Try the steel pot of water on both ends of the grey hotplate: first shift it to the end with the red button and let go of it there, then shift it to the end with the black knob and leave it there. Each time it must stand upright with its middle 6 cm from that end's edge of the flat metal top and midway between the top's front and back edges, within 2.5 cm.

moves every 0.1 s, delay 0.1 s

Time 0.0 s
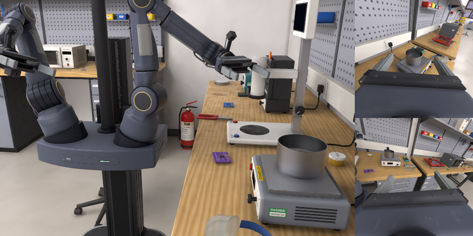C518 R400536470581513443449467420110e343502576 L557545488544519412411498455110e468488533

hold
L501500500
L504502498501499501500
L509506496502498502500
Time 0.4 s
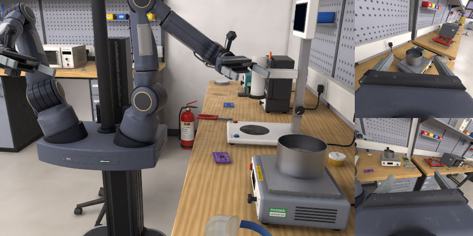C518 R400536470581513443449467420110e343502576 L558545488544519412411498455110e469488533

L515510493504496503500
L521513490505494505500e512500503
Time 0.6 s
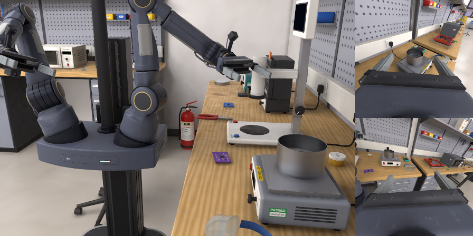C518 R400536470581513443449467420110e343502576 L559546487545521413412497453110e470488533

L525515487506493506500e515500504
L527518484507492506500e518500502
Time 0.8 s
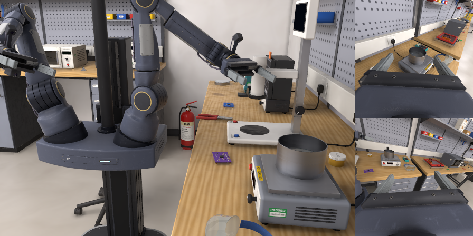C518 R400536470581513443449467420110e343502576 L563549485548525416414496450110e472488533

L529519482508490506500e520501499
L529520479508489507500e522501498
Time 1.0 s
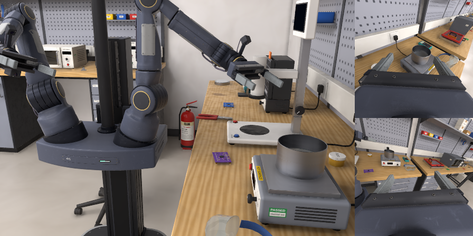C518 R400536470581513443449467420110e343502576 L569553481551532420417495445110e477488534

L527520476508488507500e523502496
L524520474508487506500e523503495
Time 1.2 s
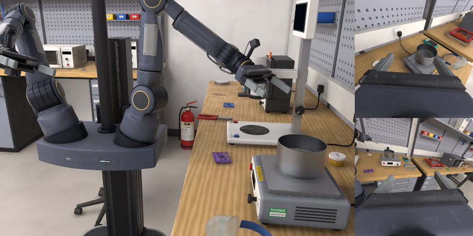C518 R400536470581513443449467420110e343502576 L577558476556541428423494437110e484489533

L520518473508487506500e523504493
L515516473507487506500e523504491
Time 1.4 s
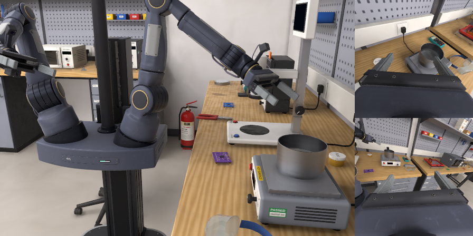C518 R400536470581513443449467420110e343502576 L582563470560547436429494430110e489490531

L511514473507487505500e522504490
L506513474506488504500
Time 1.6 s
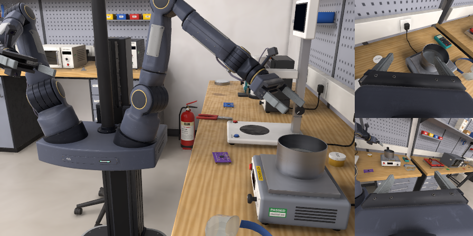C518 R400536470581513443449467420110e343502576 L585566464564553444436495423110e493490529

L501510476505489504500
L498508479505490503500
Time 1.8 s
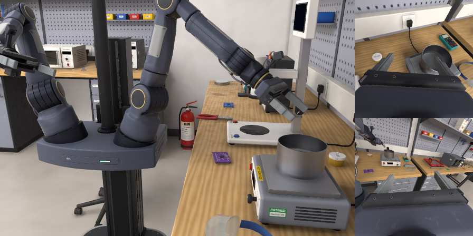C518 R400536470581514443449467420110e343502576 L586569459566557452443497418110e497491526

L496506483504492503500
L495504486503493502500
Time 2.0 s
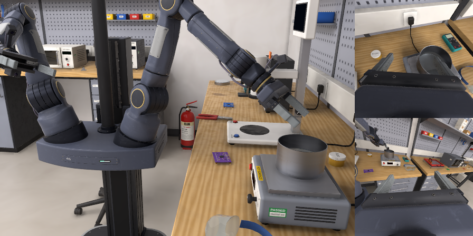C518 R400536470581514443449467420110e343502576 L585571454568561459449499414110e500492524

L495503490502495501500
L496502493501497501500
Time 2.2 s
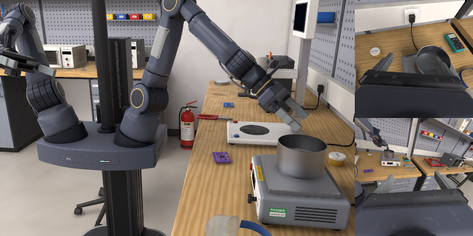C518 R400536470581514443449467420110e343502576 L584572452569562463453499411110e501493523

L498500497501498501500
hold
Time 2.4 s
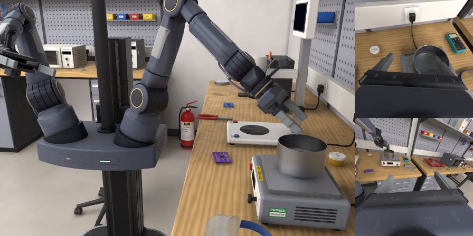C518 R400536470581514443449467420110e343502576 L584572450569563465455500411110e502493522

L499499501
hold
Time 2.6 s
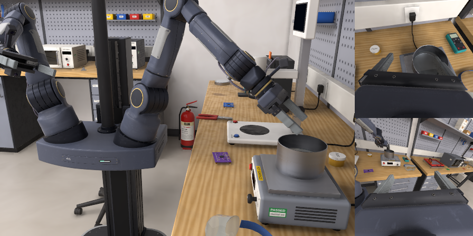C518 R400536470581514443449467420110e343502576 L584572450569563466456500410110e502493522

hold
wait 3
L499499501
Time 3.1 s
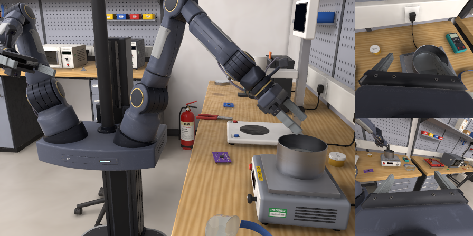C518 R400536470581514443449467420110e343502576 L584572451569563466456500410110e502493522

hold
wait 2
L503507499500500500460
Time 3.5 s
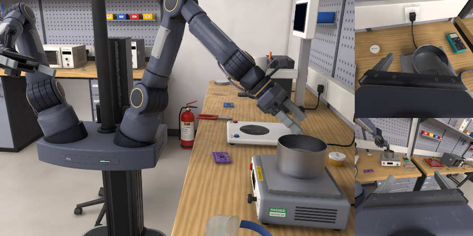C518 R400536470581514443449467420110e343502576 L584572451569563466456500410110e502493522

L507515497500500500460
L510520495500501500460
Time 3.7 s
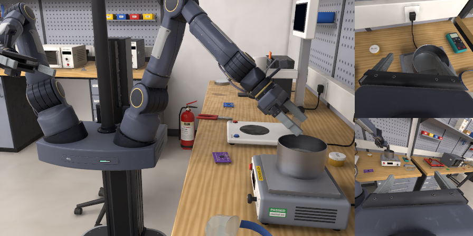C518 R400536470581513443449467420110e343502576 L584574450569563466456500410110e502493522

L509519495
L507516497499500499460
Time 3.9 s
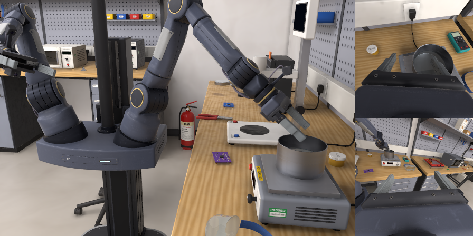C518 R400536470581514443449467420110e343502576 L587579449569564465455500411080e506495517

L505511498499500499460
L502505499500500500470
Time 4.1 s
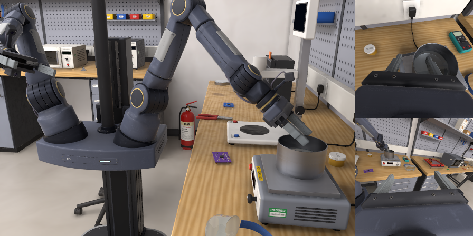C518 R400536470581514443449467420110e343502576 L588582448570563465455500411059e507496516

hold
hold
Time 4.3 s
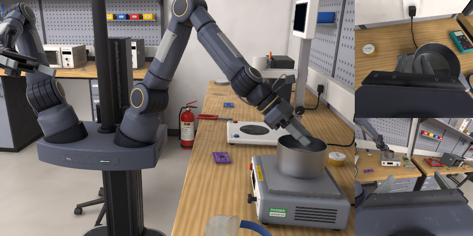C518 R400536470581514443449467420110e343502576 L589583448569563465455500411036e508497515

L499499500500500500464
hold
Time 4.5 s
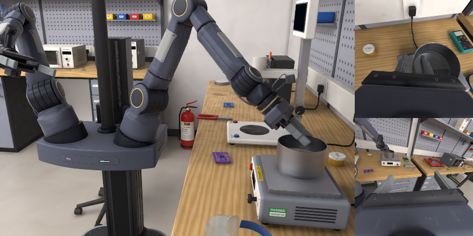C518 R400536470581514443449467420110e343502576 L589583448569563465455500411022e508497515

hold
hold
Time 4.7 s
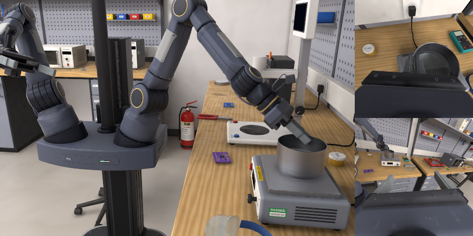C518 R400536470581514443449467420110e343502576 L589583448569563465455500411007e508497515

hold
L500495501
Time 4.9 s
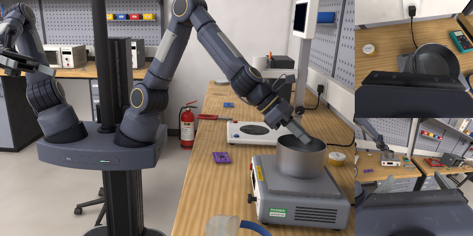C518 R400536470581514443449467420110e343502576 L589583448569563465455500411007e508497515

L500491501
L500486501
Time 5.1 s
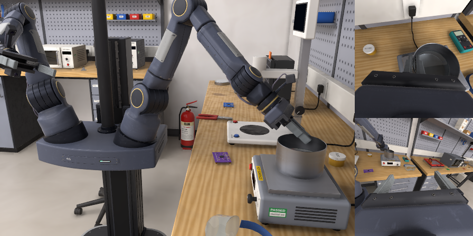C518 R400536470581514443449467420110e343502576 L589582448569563466455501411007e508496515

L499484500
L498487500498500500500
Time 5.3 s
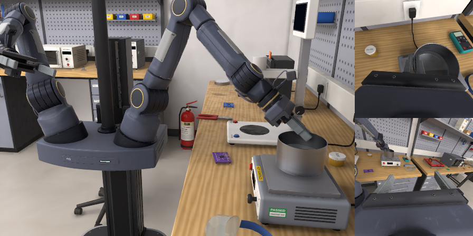C518 R400536470581514443449467420110e343502576 L589579448569564466455501411007e507496517

hold
L499497501498500500500
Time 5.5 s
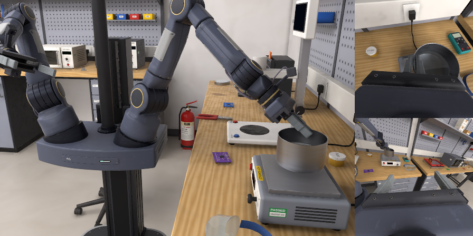C518 R400536470581514443449467420110e343502576 L589578448569563465455500411007e506495517

hold
hold
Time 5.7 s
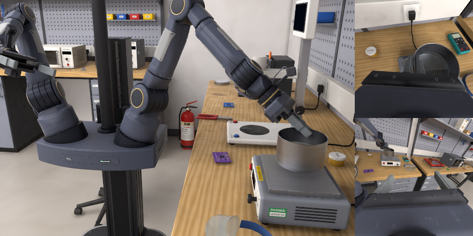C518 R400536470581514443449467420110e343502576 L589578448569563465455500411007e506495517

L497498505
L496499509499499500500
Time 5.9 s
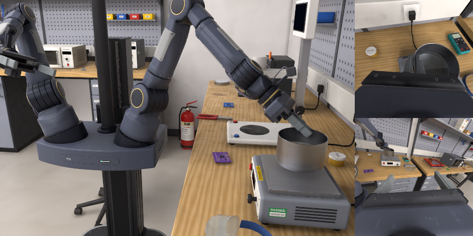C518 R400536470581514443449467420110e343502576 L588578448569563465455500411007e506495518

L494500514499498500500
L493501516499498500500
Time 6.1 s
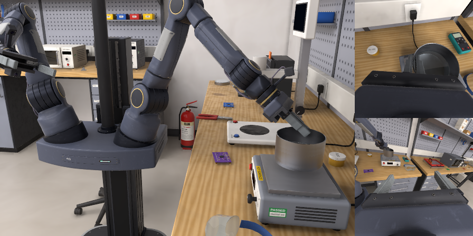C518 R400536470581514443449467420110e343502576 L588578451570563466456500410007e505495519

L494506514499498501500
L496510509
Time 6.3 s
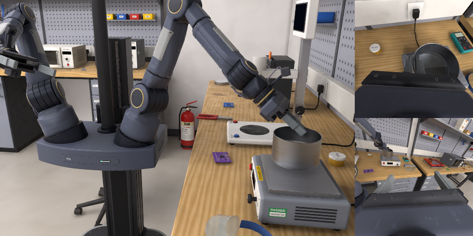C518 R400536470581514443449467420110e343502576 L587579454570563467457500410007e504494520

L498509505
L499506502
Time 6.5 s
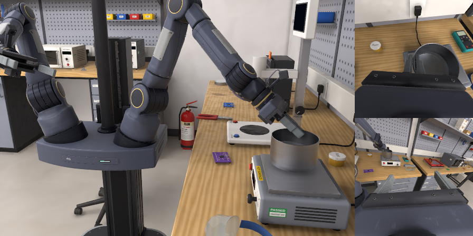C518 R400536470581514443449467420110e343502576 L586582455570563467458500409007e505494519

hold
hold
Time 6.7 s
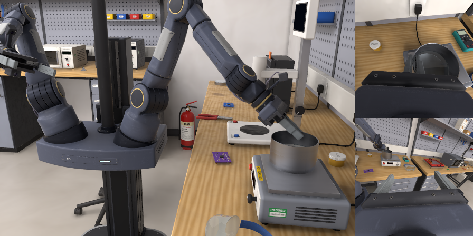C518 R400536470581514443449467420110e343502576 L586583455570563467458499409007e505495519

hold
L499498501499500500500
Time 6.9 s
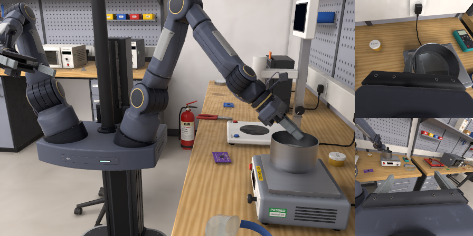C518 R400536470581514443449467420110e343502576 L586583455570563467458499409007e505495519

hold
hold
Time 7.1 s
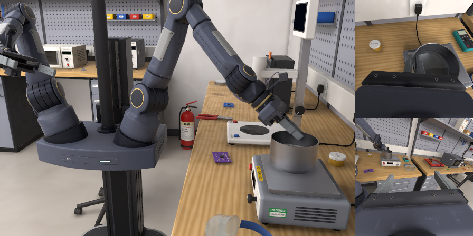C518 R400536470581514443449467420110e343502576 L586583455570563467458499409007e505495519

hold
L500499500500500500529
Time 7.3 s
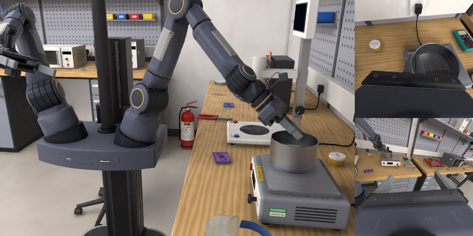C518 R400536470581514443449467420110e343502576 L586583455570563467458499409007e505495519

hold
hold
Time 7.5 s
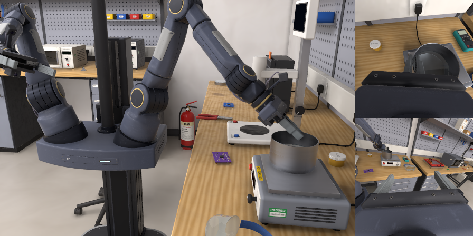C518 R400536470581514443449467420110e343502576 L586583455570564467458499409007e505495519

hold
hold
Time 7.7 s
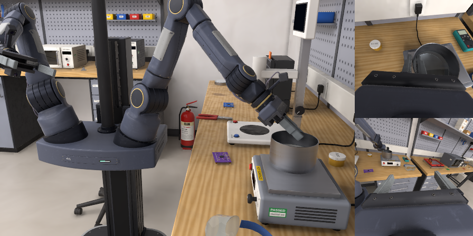C518 R400536470581514443449467420110e343502576 L586583455570564467458499409027e505495519

hold
hold
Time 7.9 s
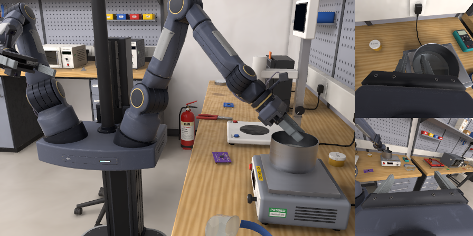C518 R400536470581514443449467420110e343502576 L586582455570563467458499409036e505495519

hold
L497496502500500499500
L493486504
L488477505
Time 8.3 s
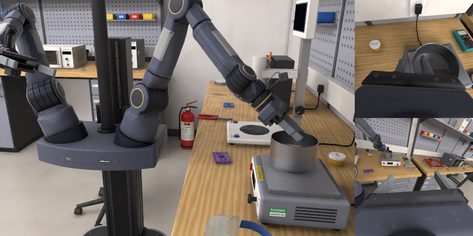C518 R400536470581514443449467420110e343502576 L586581456570563467458499409036e503494521

L486473506
L488477505
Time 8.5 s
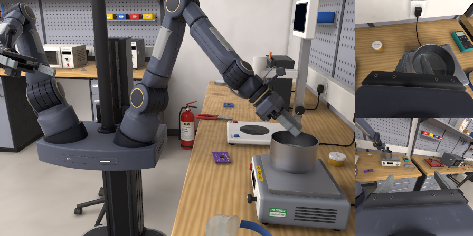C518 R400536470581514443449467420110e343502576 L584578456570563467458499409036e502493523

L494488503
hold
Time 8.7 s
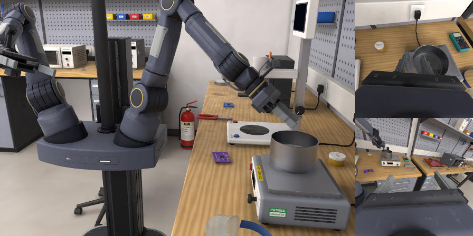C518 R400536470581513443449467420110e343502576 L581572458570563467458499409036e498492526

hold
hold
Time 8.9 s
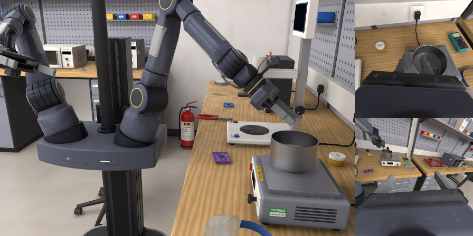C518 R400536470581514443449467420110e343502576 L581572458570563467458499409036e498492527

hold
L504507499501500500500
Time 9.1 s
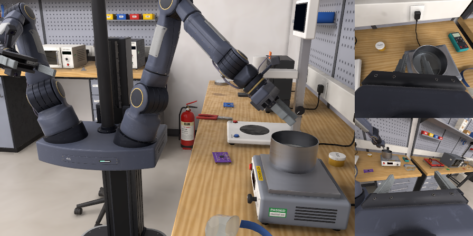C518 R400536470581514443449467420110e343502576 L581572458570563467458499409036e498492527

L507515497
L509520497
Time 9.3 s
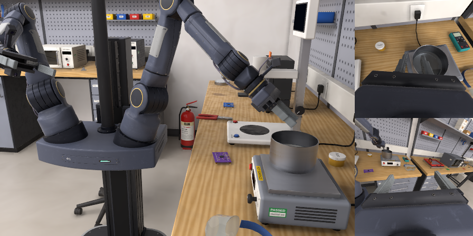C518 R400536470581513443449467420110e343502576 L582574457570563468458500409036e498492526

L510520497500499500500
L508516498
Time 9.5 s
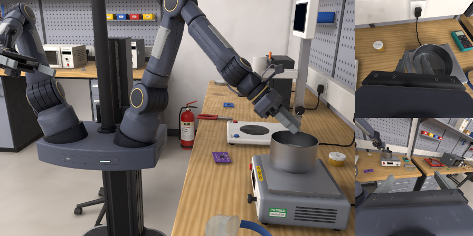C518 R400536470581514443449467420110e343502576 L584579456570563468458500409036e503493521

L506511498
L502505499500500500500
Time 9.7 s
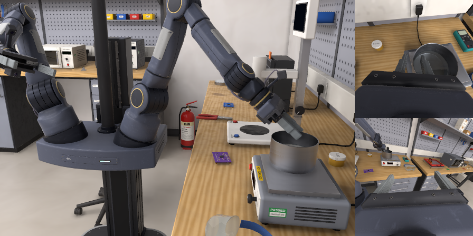C518 R400536470581514443449467420110e343502576 L586582456571563468459500409036e504494520

L500501500
hold
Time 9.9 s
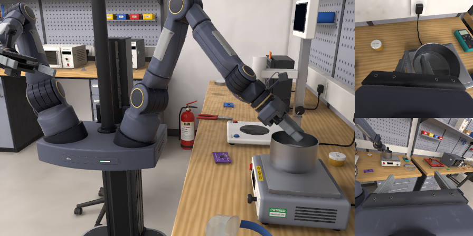C518 R400536470581514443449467420110e343502576 L586582456570564468459500409036e505495519

L499499501500500500464
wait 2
L500499500
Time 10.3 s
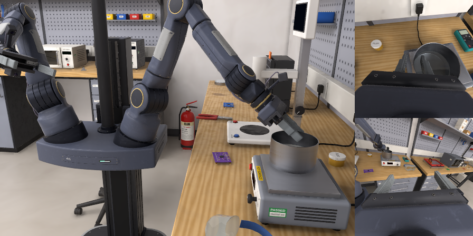C518 R400536470581514443449467420110e343502576 L586583456570564469459501409034e505495519

hold
hold
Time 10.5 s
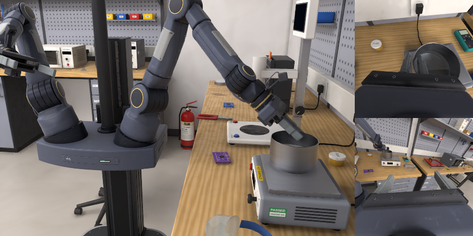C518 R400536470581514443449467420110e343502576 L586582456570564469459500409012e505495519

hold
hold
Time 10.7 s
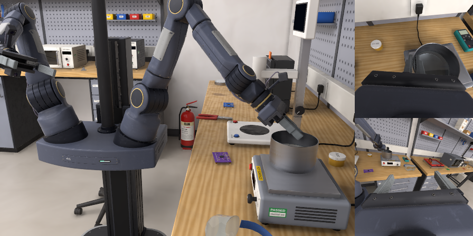C518 R400536470581514443449467420110e343502576 L586582456570564468459501409007e505495519

hold
L499496501
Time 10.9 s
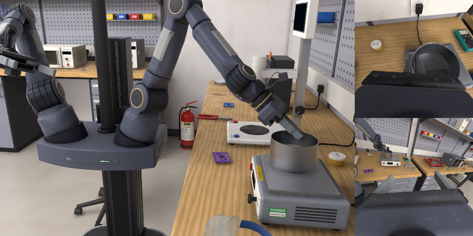C518 R400536470581514443449467420110e343502576 L586582456570564468459501409007e505495519

L499491501
L500486500
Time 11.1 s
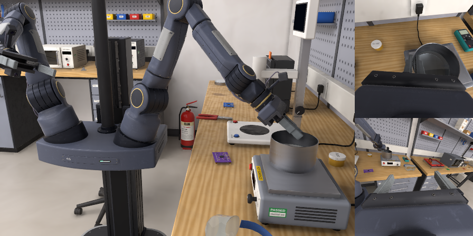C518 R400536470581514443449467420110e343502576 L586582456570564469459501409007e505495519

L500484500
L499488500
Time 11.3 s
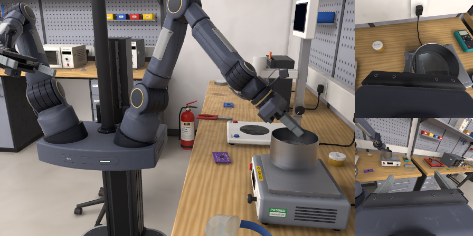C518 R400536470581514443449467420110e343502576 L586579456570564469459502409007e503494520

L499493500498500500500
hold
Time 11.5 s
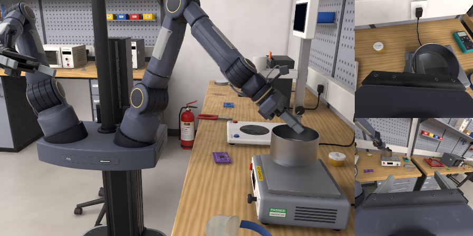C518 R400536470581514443449467420110e343502576 L586578456570564469459501409007e503494521

hold
L498498493499501500500
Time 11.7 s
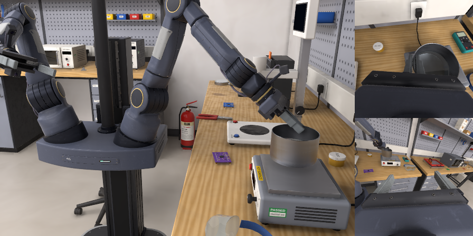C518 R400536470581514443449467420110e343502576 L586578456570564469459501409007e503494521

L497498484499503500500
L497499472498505500500
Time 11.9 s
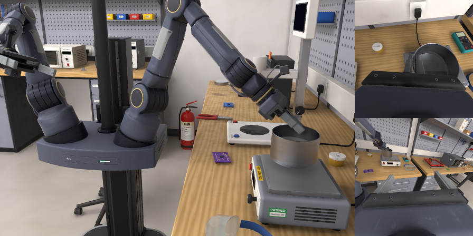C518 R400536470581514443449467420110e343502576 L586578452570564467457501410007e504494520

L497499466498506500500
L496500465499507501500
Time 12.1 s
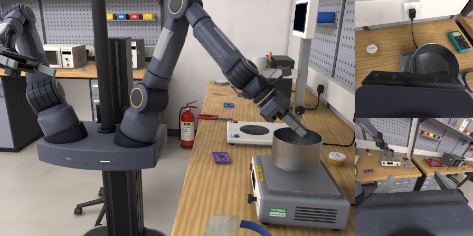C518 R400536470581514443449467420110e343502576 L586578445569563464453500412007e506495517

L496501470499506501500
L497505478499504500500
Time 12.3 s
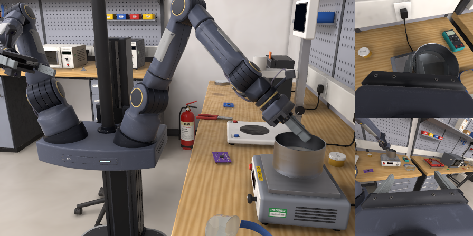C518 R400536470581514443449467420110e343502576 L585579438566564461449500414007e509497514

L497508485499503500500
L498508493
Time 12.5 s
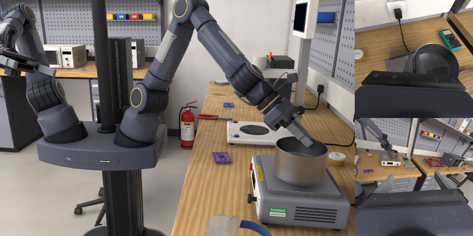C518 R400536470581514443449467420110e343502576 L585581434566564460447501415007e510498511

L499505499
hold
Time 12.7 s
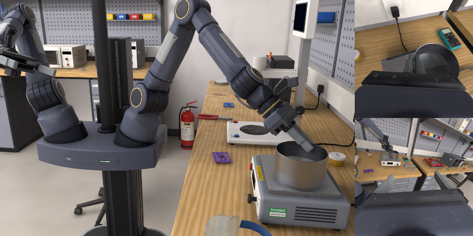C518 R400536470581514443449467420110e343502576 L585582434565564459447500415007e511498510

hold
hold
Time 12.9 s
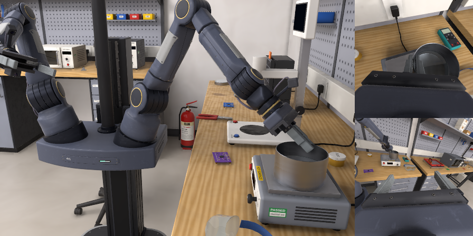C518 R400536470581514443449467420110e343502576 L585582434565564459447500415007e511499510

L499498501499500500500
hold
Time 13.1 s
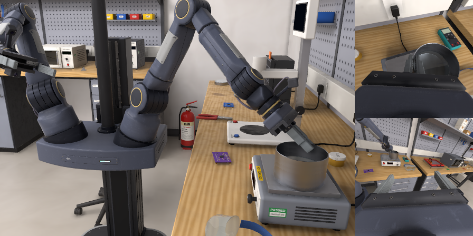C518 R400536470581514443449467420110e343502576 L585582434565564459447500415007e511499510

hold
hold
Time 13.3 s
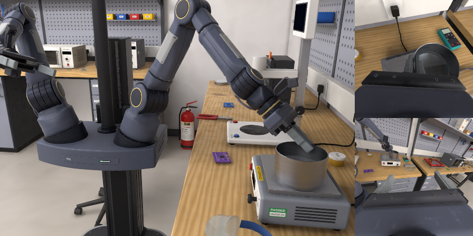C518 R400536470581514443449467420110e343502576 L585582434565564459447500415007e511499510

hold
hold
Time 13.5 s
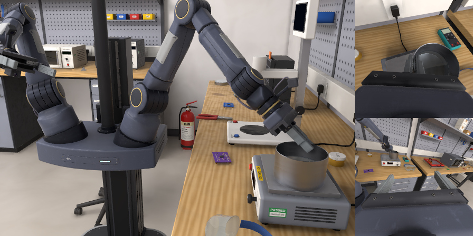C518 R400536470581514443449467420110e343502576 L585582434565564459447500415007e511499510

hold
hold
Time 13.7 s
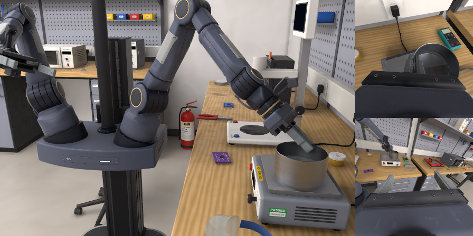C518 R400536470581514443449467420110e343502576 L585582434565564459447500415007e511499510

L499498501499500500529
L499499501500500500500
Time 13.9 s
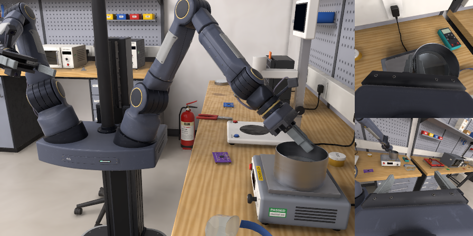C518 R400536470581514443449467420110e343502576 L585582434565564459447499415007e511499510

hold
hold
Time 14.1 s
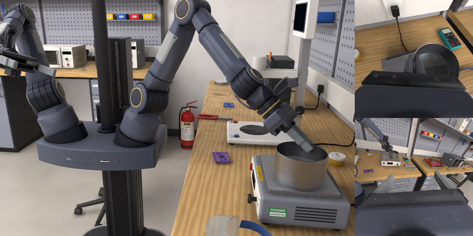C518 R400536470581514443449467420110e343502576 L584582434565564460447500415007e511499510

hold
hold
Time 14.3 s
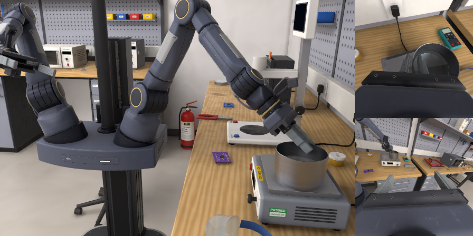C518 R400536470581514443449467420110e343502576 L584582434565564459447500415034e511499510

hold
L497493503500500499500
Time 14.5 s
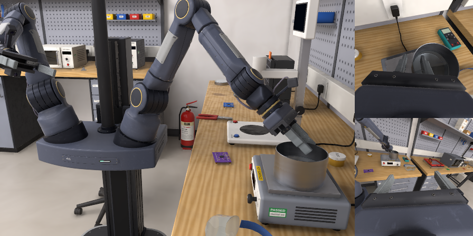C518 R400536470581514443449467420110e343502576 L584582434565564459447500415036e511499510

L491483506500500499540
L484472510500500499540
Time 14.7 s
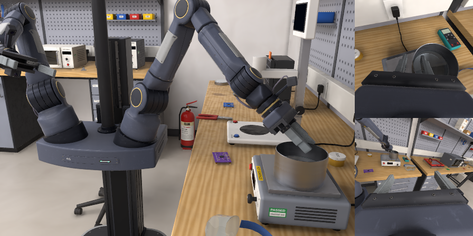C518 R400536470581514443449467420110e343502576 L583579435566563459447500415050e509497513

L479463513500500500540
L475460515500501500540
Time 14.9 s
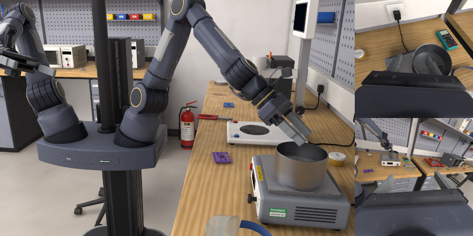C518 R400536470581514443449467420110e343502576 L580574437566563459447500415071e507496515

L474459516501500500532
L474461516
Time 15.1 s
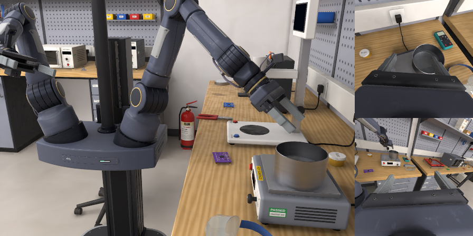C518 R400536470581514443449467420110e343502576 L575566440566563459447500415100e502493522

L475463515500500501500
L478468514
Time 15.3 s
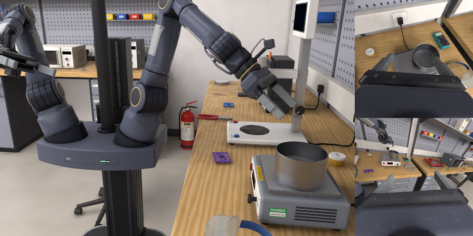C518 R400536470581514443449467420110e343502576 L569557443566563460447501415110e497491529

L483475511
L489485507
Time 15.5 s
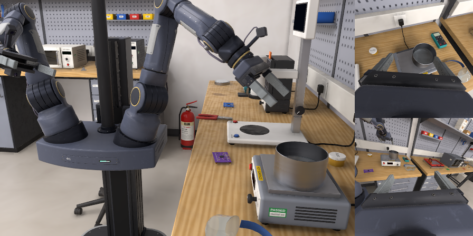C518 R400536470581513443449467420110e343502576 L564550447565564459447500415110e492491538

L496493503
hold
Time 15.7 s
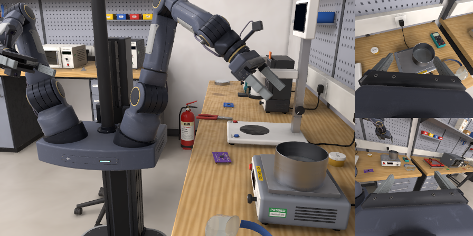C518 R400536470581513443449467420110e343502576 L563548447565564459447500415110e491491539

hold
hold
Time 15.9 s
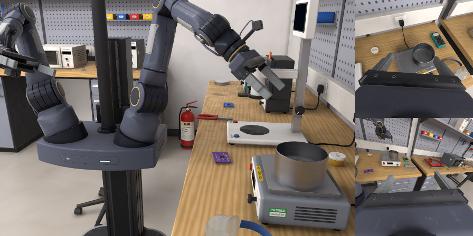C518 R400536470581514443449467420110e343502576 L563548447565564459447500415110e491491539

hold
hold
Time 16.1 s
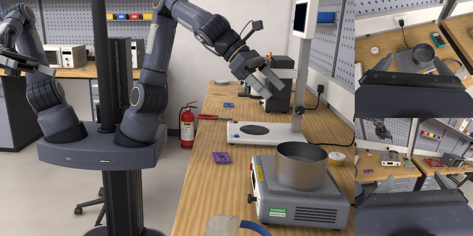C518 R400536470581513443449467420110e343502576 L563548447565564459447500415110e491491539

hold
hold
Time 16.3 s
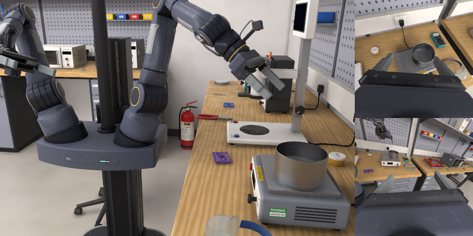C518 R400536470581513443449467420110e343502576 L563548447565564459447500415110e491491539

hold
hold
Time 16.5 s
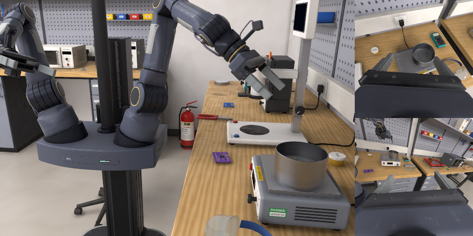C518 R400536470581513443449467420110e343502576 L563548447565564459447500415110e491491539

done
